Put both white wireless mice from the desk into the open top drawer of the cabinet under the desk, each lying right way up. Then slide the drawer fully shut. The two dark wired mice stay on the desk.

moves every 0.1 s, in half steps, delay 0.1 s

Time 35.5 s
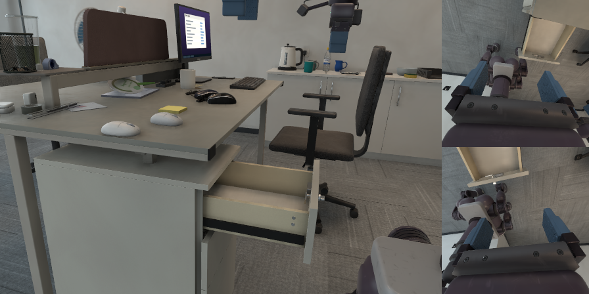C519 R576509473500600500529500596094e644431516 L508493408500600500527500596094e497460323

hold
R482502503
R455506506
R424510507
R401512509
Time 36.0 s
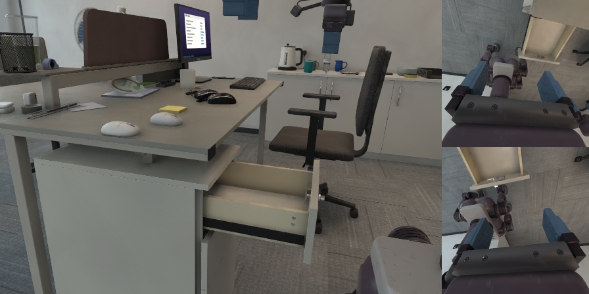C519 R567510474500600500529500596094e639446518 L508493408499600500527500596094e497460323

R386512508
R380514509
R379514510
R379514513501502501500
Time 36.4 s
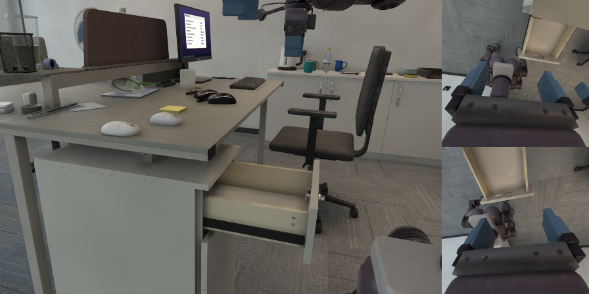C519 R545513475501600500529500596094e624463517 L508493408499600500527500596094e497460323

R379514513
R377514512
R380514511
R389514511
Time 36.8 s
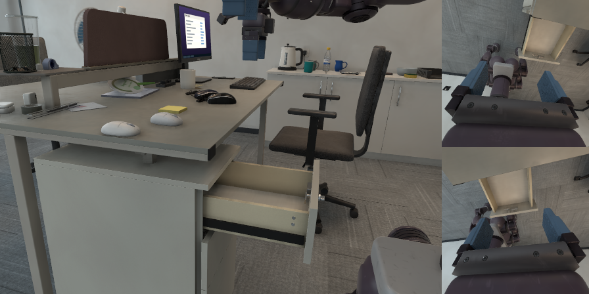C519 R516516478501600500530499596094e596474509 L508493408499600500527500596094e497460323

R400512510e421518462
R416510511500502503500
R433510510
R450506509
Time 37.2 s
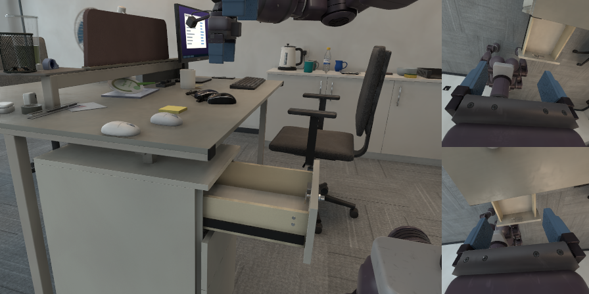C519 R497518479501600500530500595094e580477502 L508493408500600500527500596094e497460323

R469504505
R486502504
hold
hold
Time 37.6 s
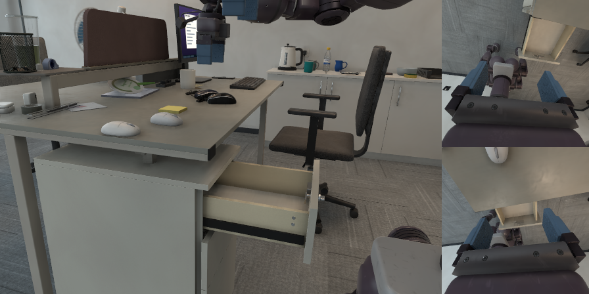C519 R493519480500600500530500595094e577476500 L508493408500600500527500596094e497460323

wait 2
R500502500 L500502500
R500516500499500499500e499498507 L500514500e493502499
R501536499e494502519 L500532500500500497500e483512501
R501552501500500497500e492514527 L497548500e473530503
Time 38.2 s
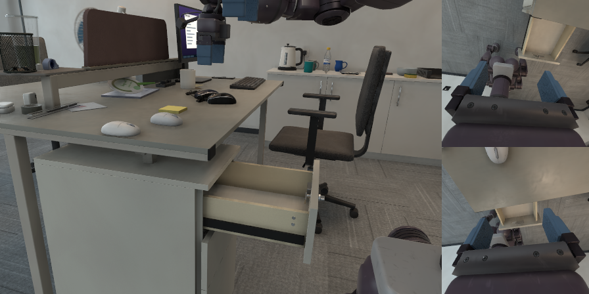C519 R493521480500600500530500595094e577476501 L508495408500600500528500596094e496461323

R500560500500500497500e490524529 L496558502500500497500e469544505
R500560500499500499500e490530526 L497558500499500499500e469548505
R501548501e492532525 L501548499e469546508
R501542501e492532525 L503542500e469546508
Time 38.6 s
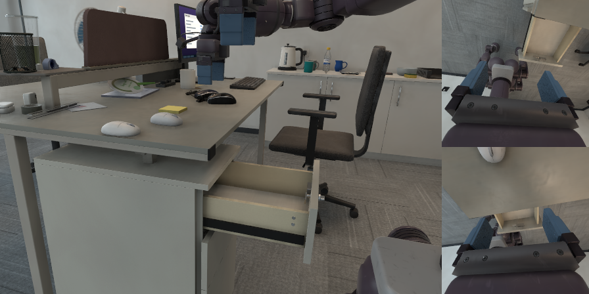C519 R493534480502600499530500595094e575483507 L508508408502600499527501596094e489471324

R500538500e490532523 L500536500e469548508
R500534500e490532523 L499534499e468546509
R500530500e490530523 L500532500e467544511
R500524500e490526526 L500528500501500501500e465542512
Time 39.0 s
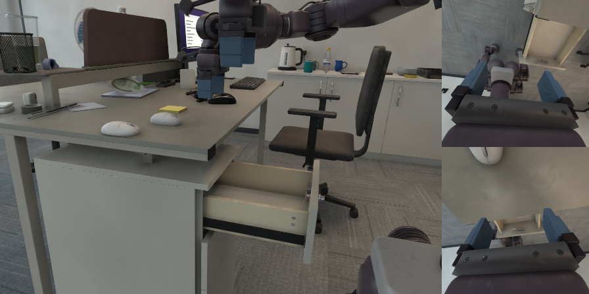C519 R493542480502600499530500595094e573488511 L508515408502600499527501596094e484479325

R497510500500500503500e492520525 L500514500500500503500e467534513
R497492500502500504500e497504516 L501498499500500503500e481510510
hold
L503494500501500501500
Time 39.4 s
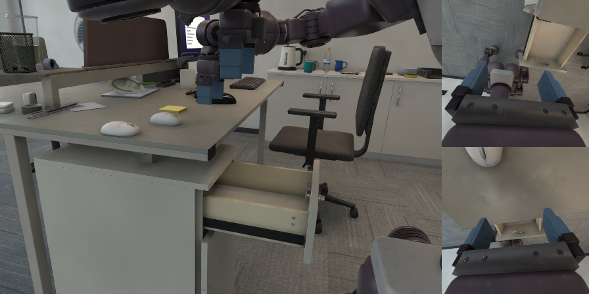C519 R493545480500600500530500595094e572492516 L508519408500600499527501596094e478486328

hold
hold
R475504502
R446498503
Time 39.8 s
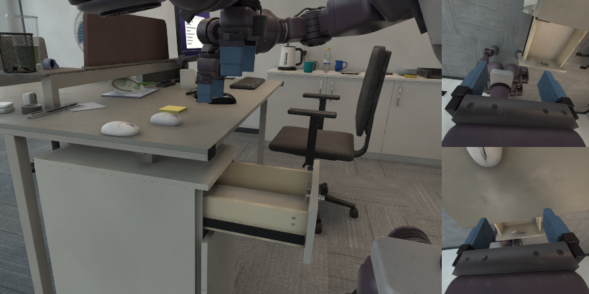C519 R492544480500600500530500595094e570492515 L508518408500600500527500596094e478485328

R420504506
R404510509499500499500
R404504509
R411500507
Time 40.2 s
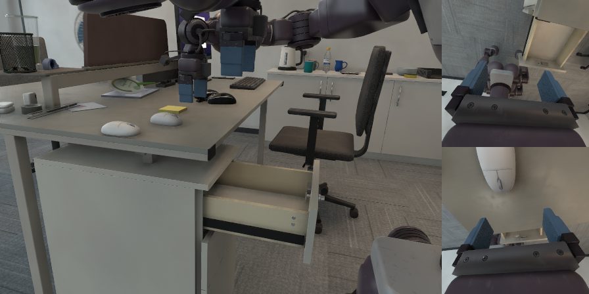C519 R475545482501600499530501595094e555495506 L508518408500600500527500596094e478485328

R427502507
R439504505 L500502500
R456504504
R469500502
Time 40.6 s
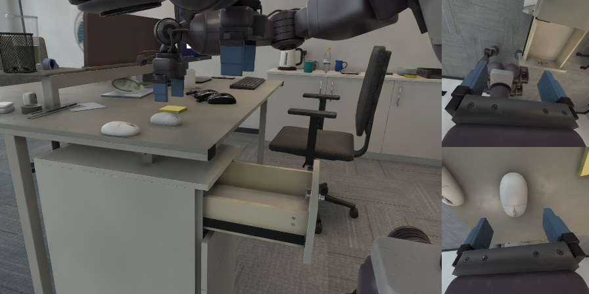C519 R461545483501600499530500595094e546495500 L508518408500600500527500596094e478485328

R485500502
hold
hold
hold
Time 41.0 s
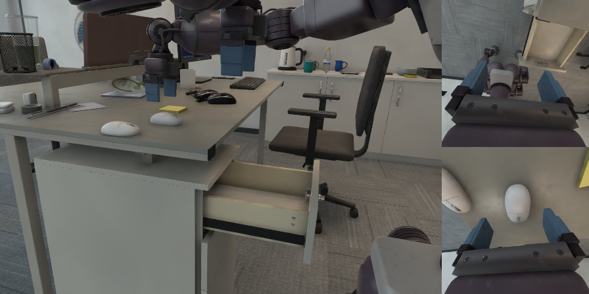C519 R457545483500600500530500595094e542494497 L508518408500600500527500596094e478485328

R501530501500506500500
R501560501500512500500
R504576501500514500500
R503566503500512500500
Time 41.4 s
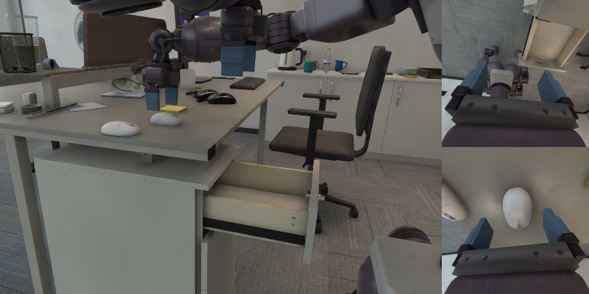C519 R458555483500600500537500593094e543499495 L508518408500600500527500596094e478485328

R503550500500508500500
R501534501500506500500
R501520499
hold
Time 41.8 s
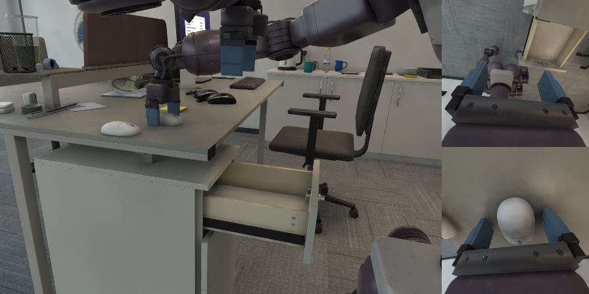C519 R458563484501600499541500591094e543502494 L508518408500600500527500596094e478485328

R500500500
hold
R500500500500500500460
R500500500500500500460
R500500500500500500460
hold
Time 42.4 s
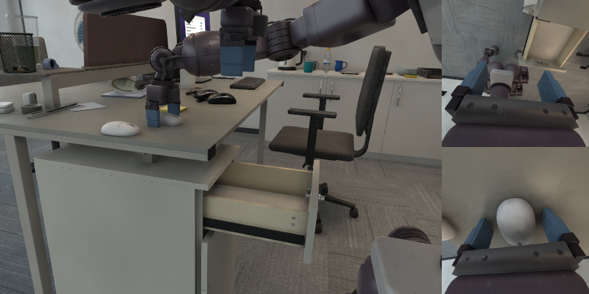C519 R458563483501600500541500591093e543502493 L508518408500600500527500596094e478485328

R500500500500500500460
R500500500500500500460
R500500500500500500490
R500500500500500500490
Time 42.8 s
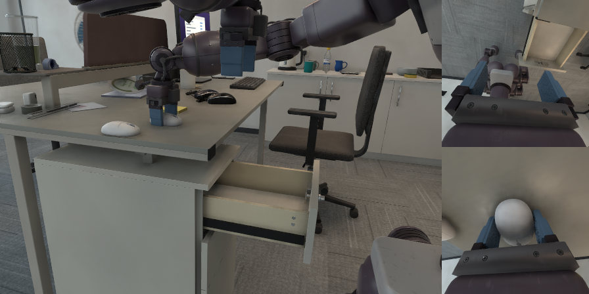C519 R458563484501600500541500591061e543502493 L508518408500600500527500596094e478485328

R500496500500500500490
R500470500
R505438497
R529416486
R559416472499498499500e545476548
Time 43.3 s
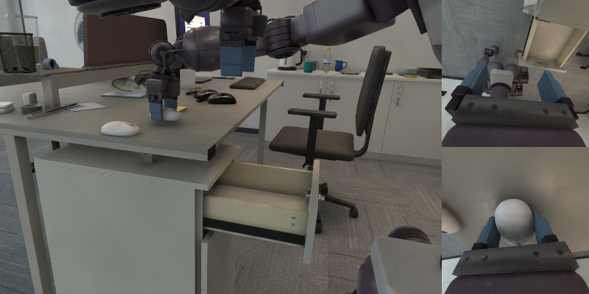C519 R459554483500600500541500591060e545497498 L508518408500600500527500596094e478485328

R588446458499496499500
R606478447500494497500
R617496441500494497500
R618498439499494499500
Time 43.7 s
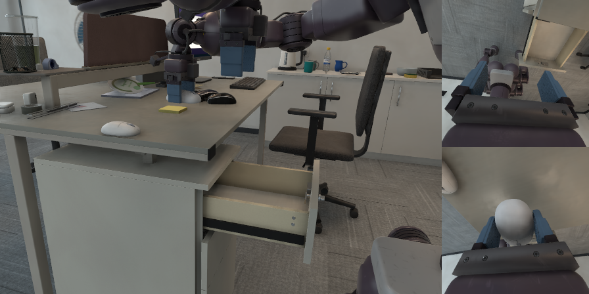C519 R478544473500600500538500592060e559496509 L508518408500600500527500596094e478485328

R618502439499494499500
R617504441499494499500
R617514441499494499500
R613528442499494499500
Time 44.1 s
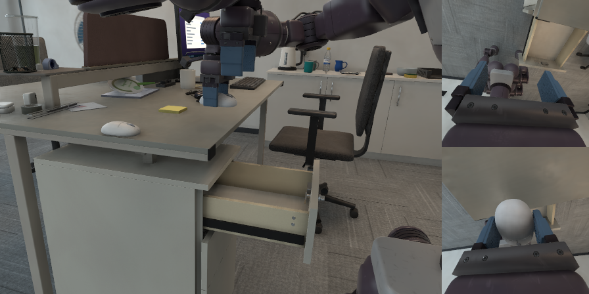C519 R500544462500600500535500594060e569495514 L508518408500600500527500596094e478485328

R596558449500494497500
R576588460500494497500
R547610475499494499500
R522622487
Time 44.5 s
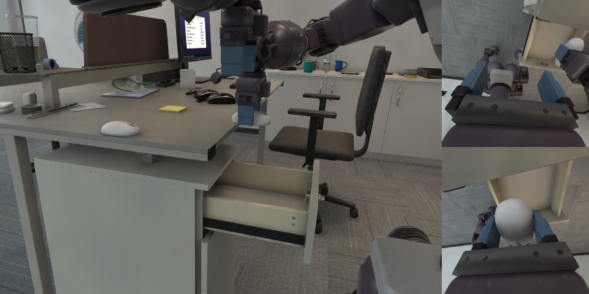C519 R520556451501600500531500595060e578501515 L508518408500600500527500596094e478485328

R507626495499498501500
R503628497
R501628499
R500626500
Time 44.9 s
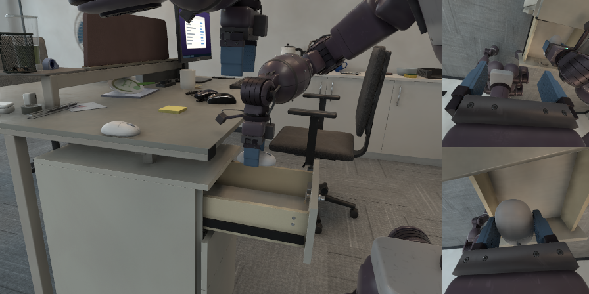C519 R523587450501600499528501596060e582517508 L508518408500600500527500596094e478485328

R500618500e506560463
R500606500e505554461
R500588500
R499568499
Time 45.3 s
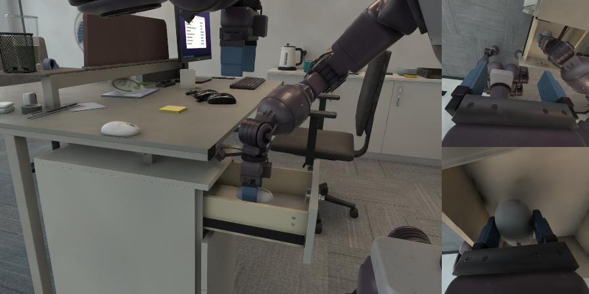C519 R523609450501600499528500596060e582527502 L508518408500600500527500596094e478485328

R501550499
R500534500
R500516500
hold
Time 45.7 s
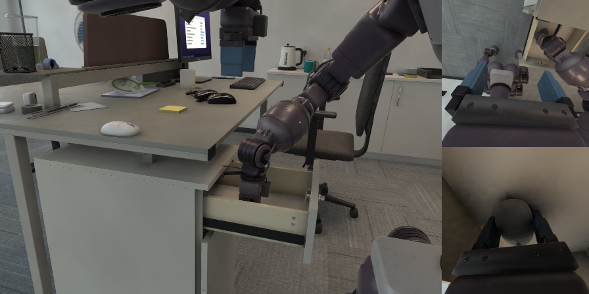C519 R523621449500600499528501596060e582532497 L508518408500600500527500596094e478485328

hold
hold
R499504501
R499508501
R500500500
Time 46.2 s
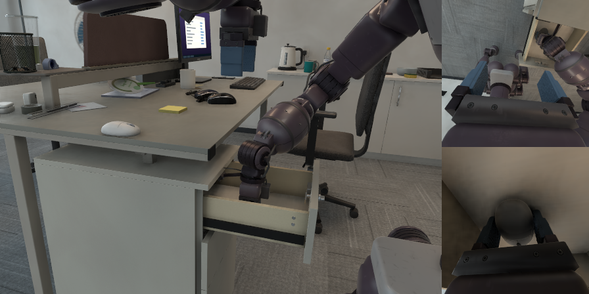C519 R523621449500600500528500596061e582532497 L508518408500600500527500596094e478485328

hold
hold
hold
hold
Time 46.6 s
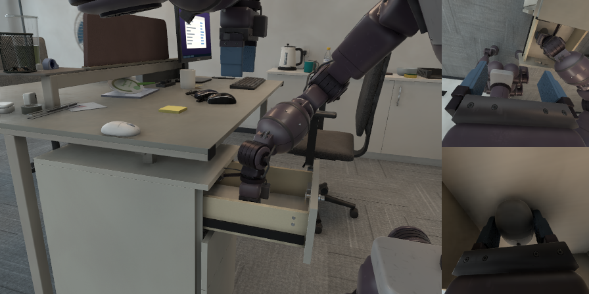C519 R523621449500600500528500596060e582532497 L508518408500600500527500596094e478485328

hold
R500500500500500500520
hold
hold
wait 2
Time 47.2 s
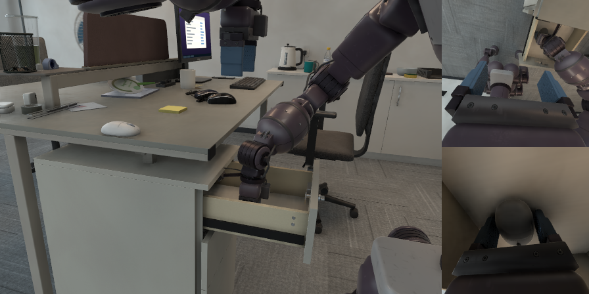C519 R523621449500600500528500596081e582532497 L508518408500600500527500596094e478485328

hold
hold
R500478500
R500446500499500499500
R499410501500500494500
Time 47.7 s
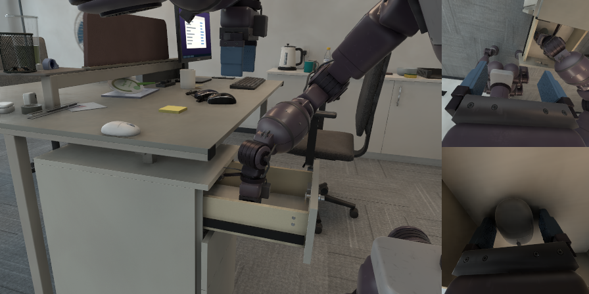C519 R523618450500600500528500596080e582529499 L508518408500600500527500596094e478485328

R501386501496500489500
R503372500495500485500
R504370498495498482500
R504368498496498480500
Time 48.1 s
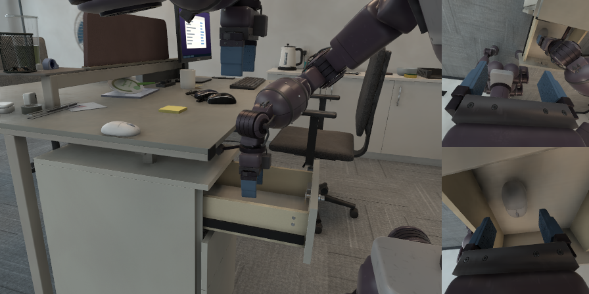C519 R524597450507600497529501596080e580520506 L508518408500600500527500596094e478485328

R503368500496500483500
R499370501496500489500
R490370502e486446519
R466380502501500501500
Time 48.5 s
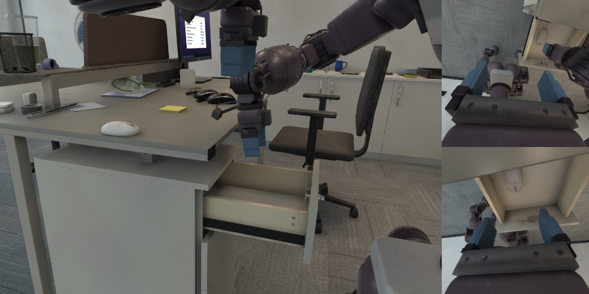C519 R524565450518598494528501596080e576504513 L508518408500600500527500596094e478485328

R436394502503500505500
R404422506503500508500
R381452507504500514500
R370478505504500517500
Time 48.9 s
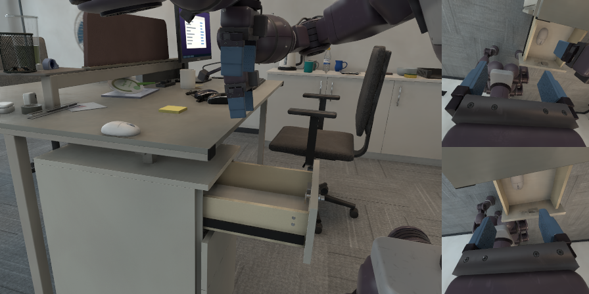C519 R508545451513599496528500596080e564498510 L508518408500600500527500596094e478485328

R364492505504500517500
R364500505504500517500
R364502505505500518500
R364502505505502518500
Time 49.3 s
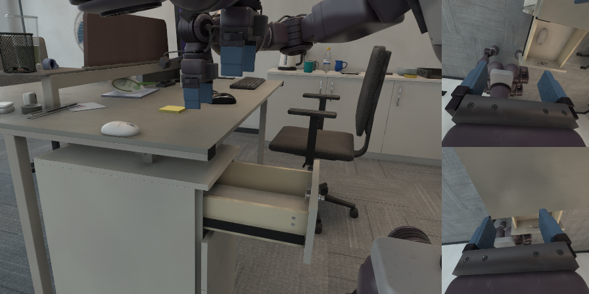C519 R479543452501600499528501596080e548498500 L508518408500600500527500596094e478485328

R361502506505502518500
R369502507505500518500
R377500506507500517500
R394502505505500515500
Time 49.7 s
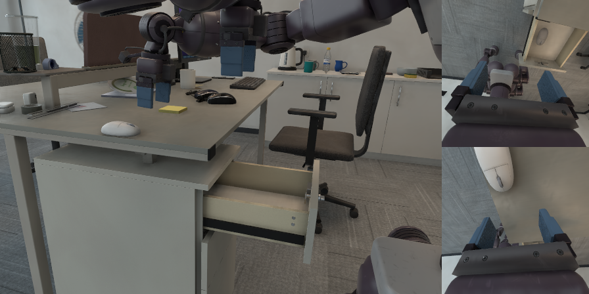C519 R451543453489599503529501596080e533496486 L508518408500600500527500596094e478485328

R411502504504500511500
R434502505502500510500
R453502501503500508500
R475504502
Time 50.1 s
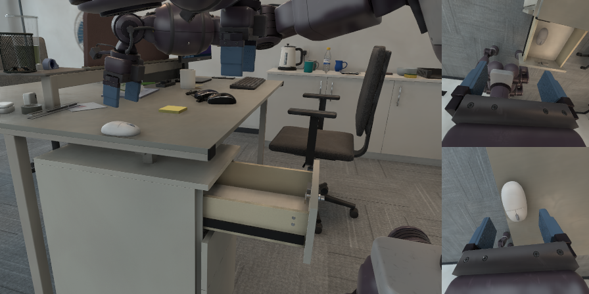C519 R434543454482598505529501596080e525493475 L508518408500600500527500596094e478485328

R489502501
hold
hold
R500530500500498500513
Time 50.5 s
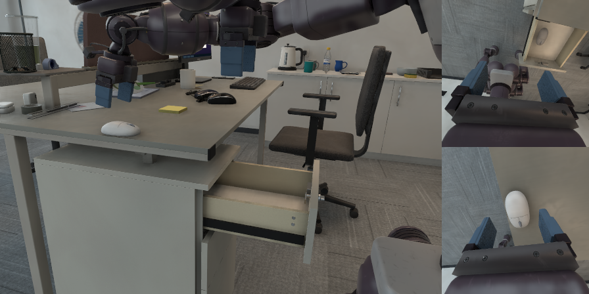C519 R431543454481598506529500596080e524493474 L508518408500600500527500596094e478485328

R499562501
R499576501500496500500
R497568503
R499552501
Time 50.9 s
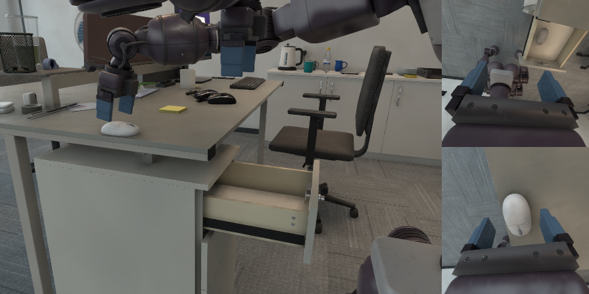C519 R431554454481598505527500596091e524497471 L508518408500600500527500596094e478485328

R499534501499498501500
R500518500
R501508501
hold
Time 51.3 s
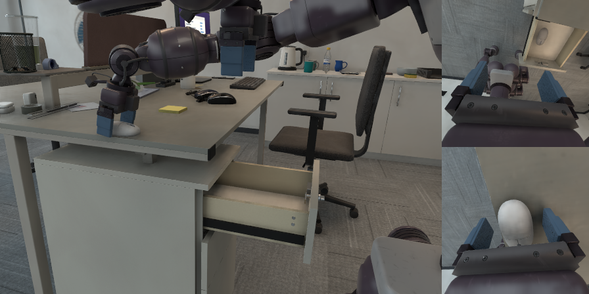C519 R431562455480598504525501597093e524501469 L508518408500600500527500596094e478485328

hold
R500500500500500500460
R500500500500500500460
R500500500500500500460
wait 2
R500500500500500500460
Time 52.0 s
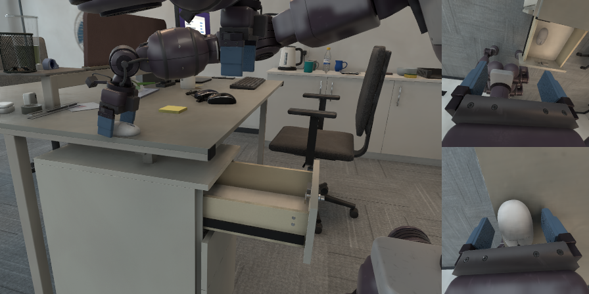C519 R431562455480598505525501597081e524501469 L508518408500600500527500596094e478485328

R500500500500500500460
R500500500500500500490
R501484501500500500490e502500504
R503454500501500499490e504490517
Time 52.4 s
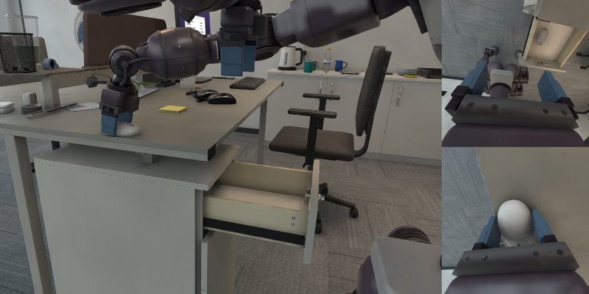C519 R431562455480598504525501597059e524501469 L508518408500600500527500596094e478485328

R520428502e514478544
R546416506500500500500e533474572
R576428517e554484590
R603458522
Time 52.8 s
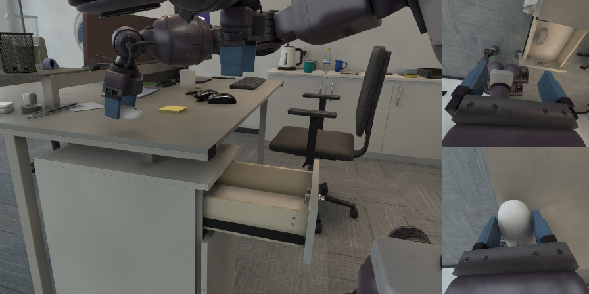C519 R438547456480598505526500597059e531496483 L508518408500600500527500596094e478485328

R619488525
R625500528
R626500526500502497500
R626500526
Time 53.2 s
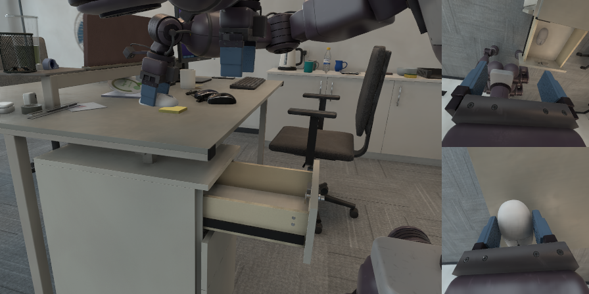C519 R459543460480598505526500597059e545497498 L508518408500600500527500596094e478485328

R626502526
R626502529
R625502528
R626502526499502499500
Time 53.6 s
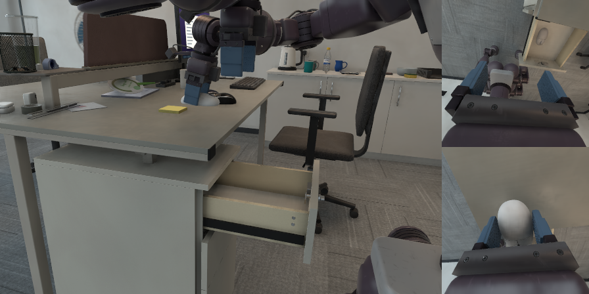C519 R489543467480598506527500596059e572491516 L508518408500600500527500596094e478485328

R625512525
R622526525
R609550522
R586578517
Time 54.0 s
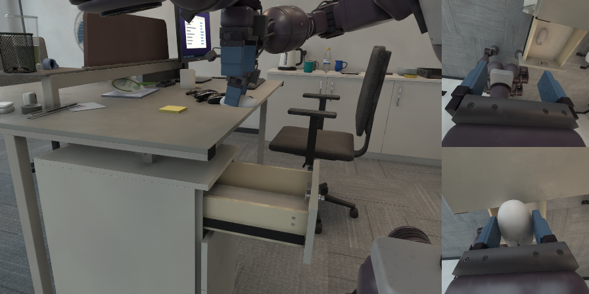C519 R512545472480598505527500596059e589484522 L508518408500600500527500596094e478485328

R559602512499502499500
R530618508
R511622502
R503624500
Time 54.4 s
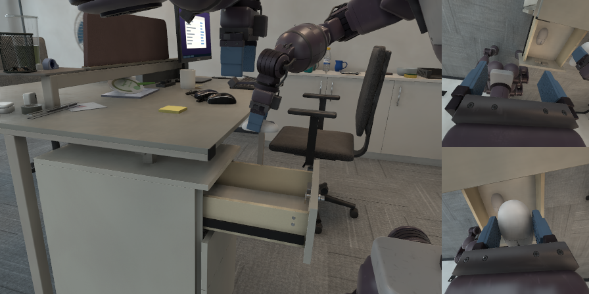C519 R526566475481598505528501596059e598489522 L508518408500600500527500596094e478485328

R500624500
R500624500
R500618497
R500610497
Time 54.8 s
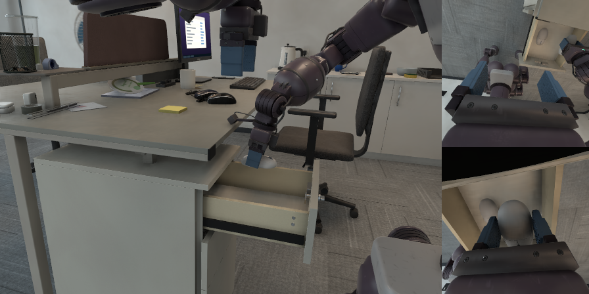C519 R526593475481598505528501596059e597507517 L508518408500600500527500596094e478485328

R500594500
R500578500
R500558500
R501540499
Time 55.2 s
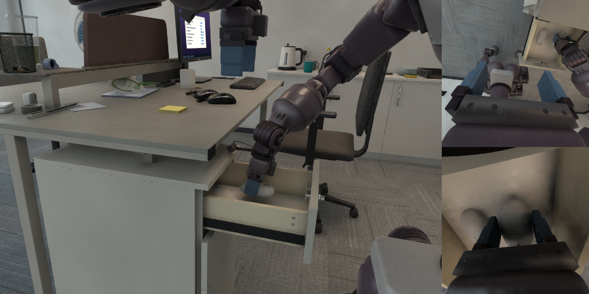C519 R526614474481598505528500596059e596519510 L508518408500600500527500596094e478485328

R500522500
R500510500
hold
R500500500
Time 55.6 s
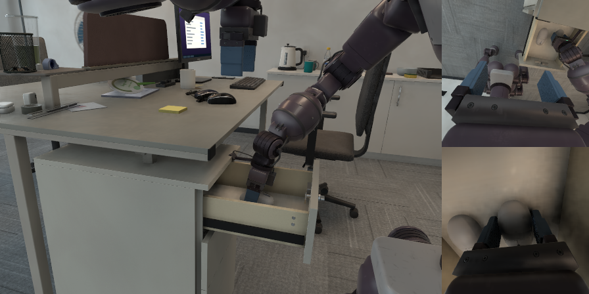C519 R526620474480598505528500596059e595523507 L508518408500600500527500596094e478485328

hold
R500500500500502500520
hold
hold
hold
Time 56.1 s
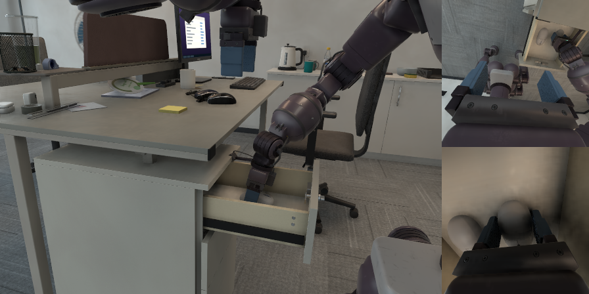C519 R526620474480598505529501596064e595523507 L508518408500600500527500596094e478485328

hold
hold
R500486500
R500458500
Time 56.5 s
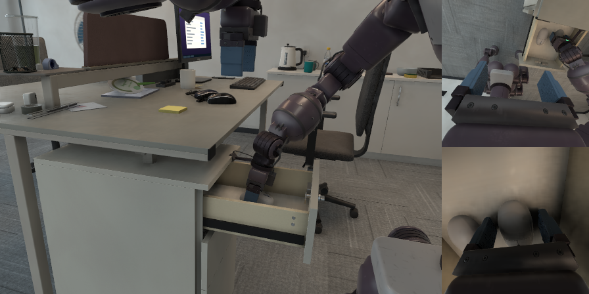C519 R527620474481598505529500596079e595523507 L508518408500600500527500596094e478485328

R499426501
R499398501
R500384500500498500500
R501384501
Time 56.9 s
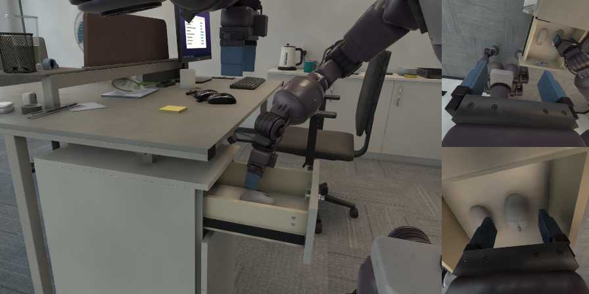C519 R526602474480598505529500596079e597514513 L508518408500600500527500596094e478485328

R514400499500494497500
R535428499500482497500
R548458500500476497500
R548482500498476496500
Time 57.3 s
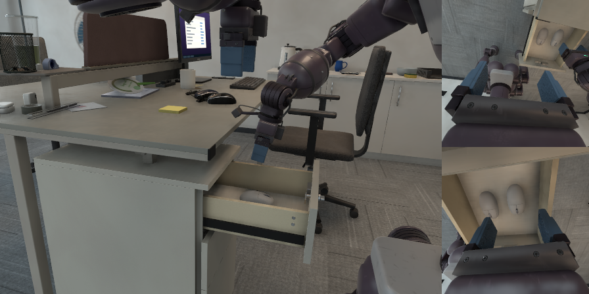C519 R532583474481598504518500598079e601496521 L508518408500600500527500596094e478485328

R534496498499482499500
R517502499
hold
hold
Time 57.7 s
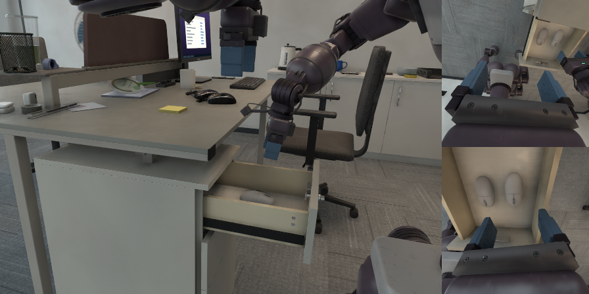C519 R537582474481598501510500600079e603493521 L508518408500600500527500596094e478485328

hold
R531498501500484497460
R568498499500466494460
R602498500500450494460
R622498498500440494500
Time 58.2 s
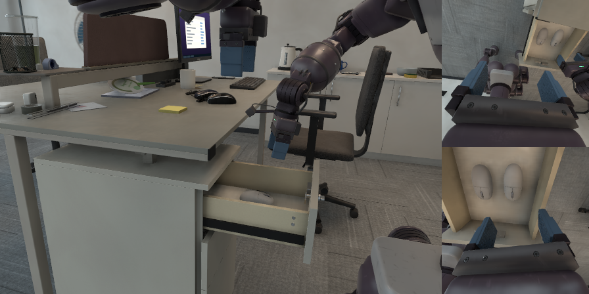C519 R544582474483599499498500600078e606489522 L508518408500600500527500596094e478485328

R632496499501434496460
R632500499502434494460
R618516500502440494461
R596538500500450497500
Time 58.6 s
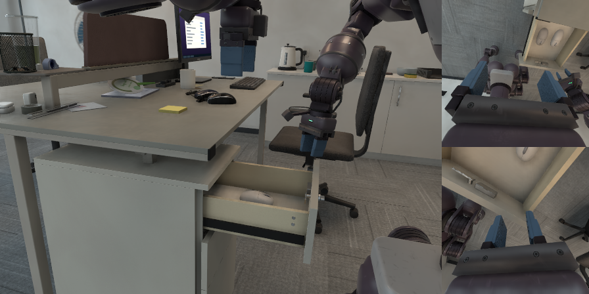C519 R571581474489599494452500588035e616474524 L508518408500600500527500596094e478485328

R557560502500468500500
R519574503499486501500
R492572506497496503500
R481560507
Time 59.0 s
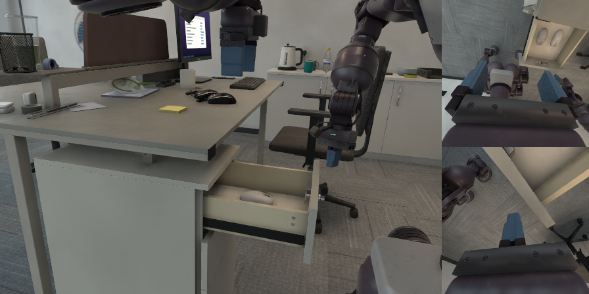C519 R584593474492599491431501572000e619479523 L508518408500600500527500596094e478485328

R465536509497502503500
R453514511496504504500
R433504518489510512500
R416506522481518521500
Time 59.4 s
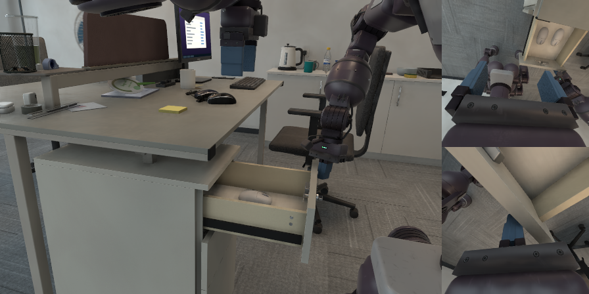C519 R577602476488599488432501573000e616487522 L508518408500600500527500596094e478485328

R407506524479524527500
R406506521478526531500
R408504520478526534500
R411504520479526535500
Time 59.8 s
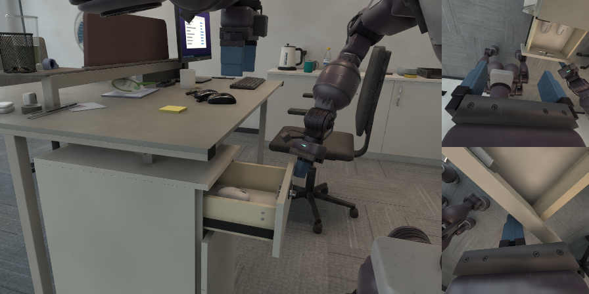C519 R557603481465591477445501584000e617493521 L508518408500600500527500596094e478485328

R412504518481526534500
R415504518482526535500
R415504521485524535500
R415504524488522532500
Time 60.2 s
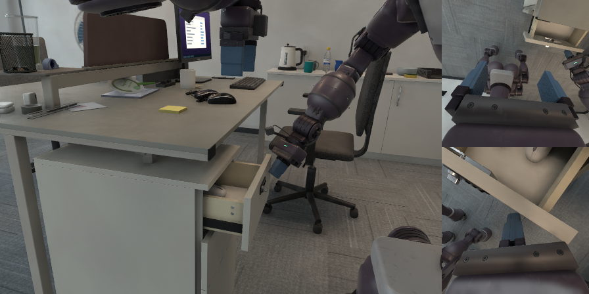C519 R539604485439574474462501593000e623508515 L508518408500600500527500596094e478485328

R415502524493520526500
R422502522496516520500
R439502518497510516500
R453500514496506510500
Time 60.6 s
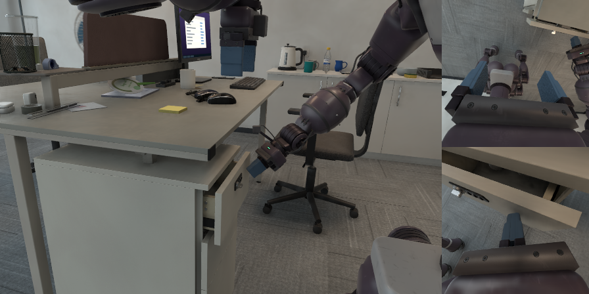C519 R522605490423560479474501597000e621520509 L508518408500600500527500596094e478485328

R475500507499504504500
hold
hold
R500500500
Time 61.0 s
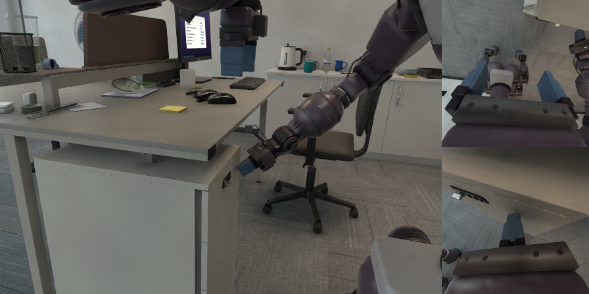C519 R517605491421558481477501597000e619522508 L508518408500600500527500596094e478485328

hold
R496500502
R490500502
R489500504
R500500500
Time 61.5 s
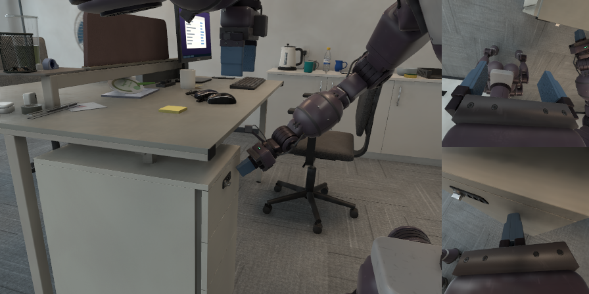C519 R517605491421558481477501597000e619522508 L508518408500600500527500596094e478485328

hold
hold
hold
hold
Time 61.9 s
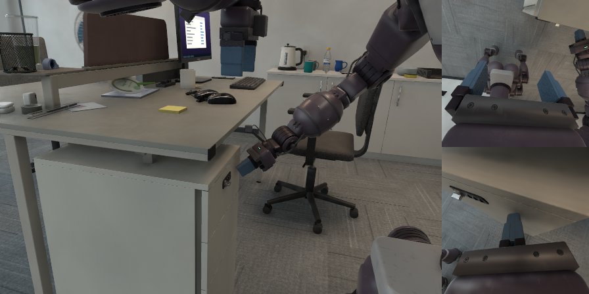C519 R517605491421558481477500597000e619522508 L508518408500600500527500596094e478485328

hold
R504500498500500500540
R525496493500500500540
R550488486500500497540
R571474480502500489540
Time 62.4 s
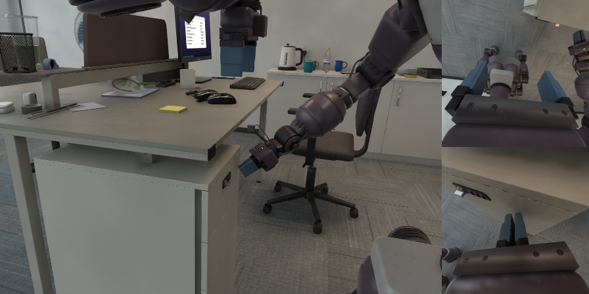C519 R522604490421558481477501597019e624521508 L508518408500600500527500596094e478485328

R578460478505500483540
R571456480505498483540
R557460484505498483540
R542468489502500486532
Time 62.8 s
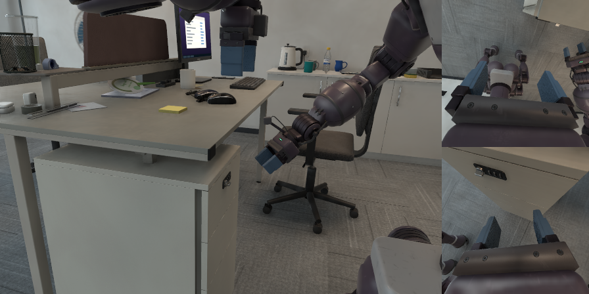C519 R536596486428567482476500597069e635513510 L508518408500600500527500596094e478485328

R531478490501500490500
R517488493
R506496500501500499500
hold
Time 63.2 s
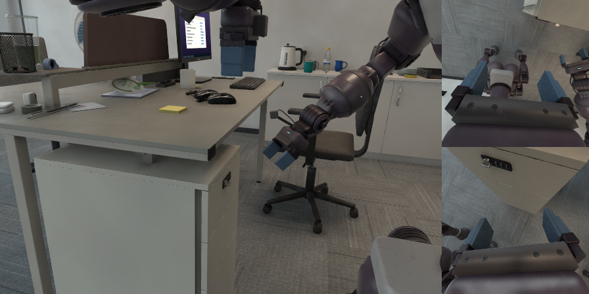C519 R541592484433572483476501597094e639507512 L508518408500600500527500596094e478485328

hold
hold
hold
hold
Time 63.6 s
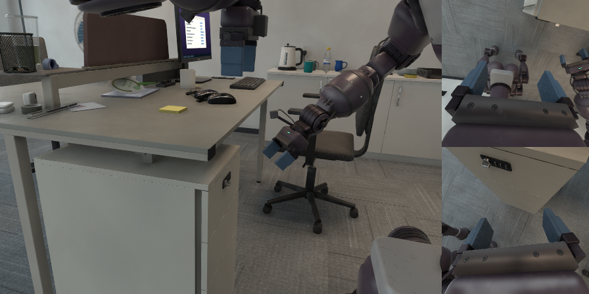C519 R541592484433572483477500597094e639507512 L508518408500600500527500596094e478485328

hold
hold
hold
hold
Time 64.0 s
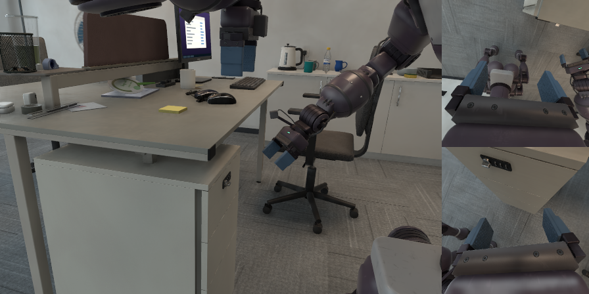C519 R541592484433572483477500597094e639507512 L508518408500600500527500596094e478485328

done
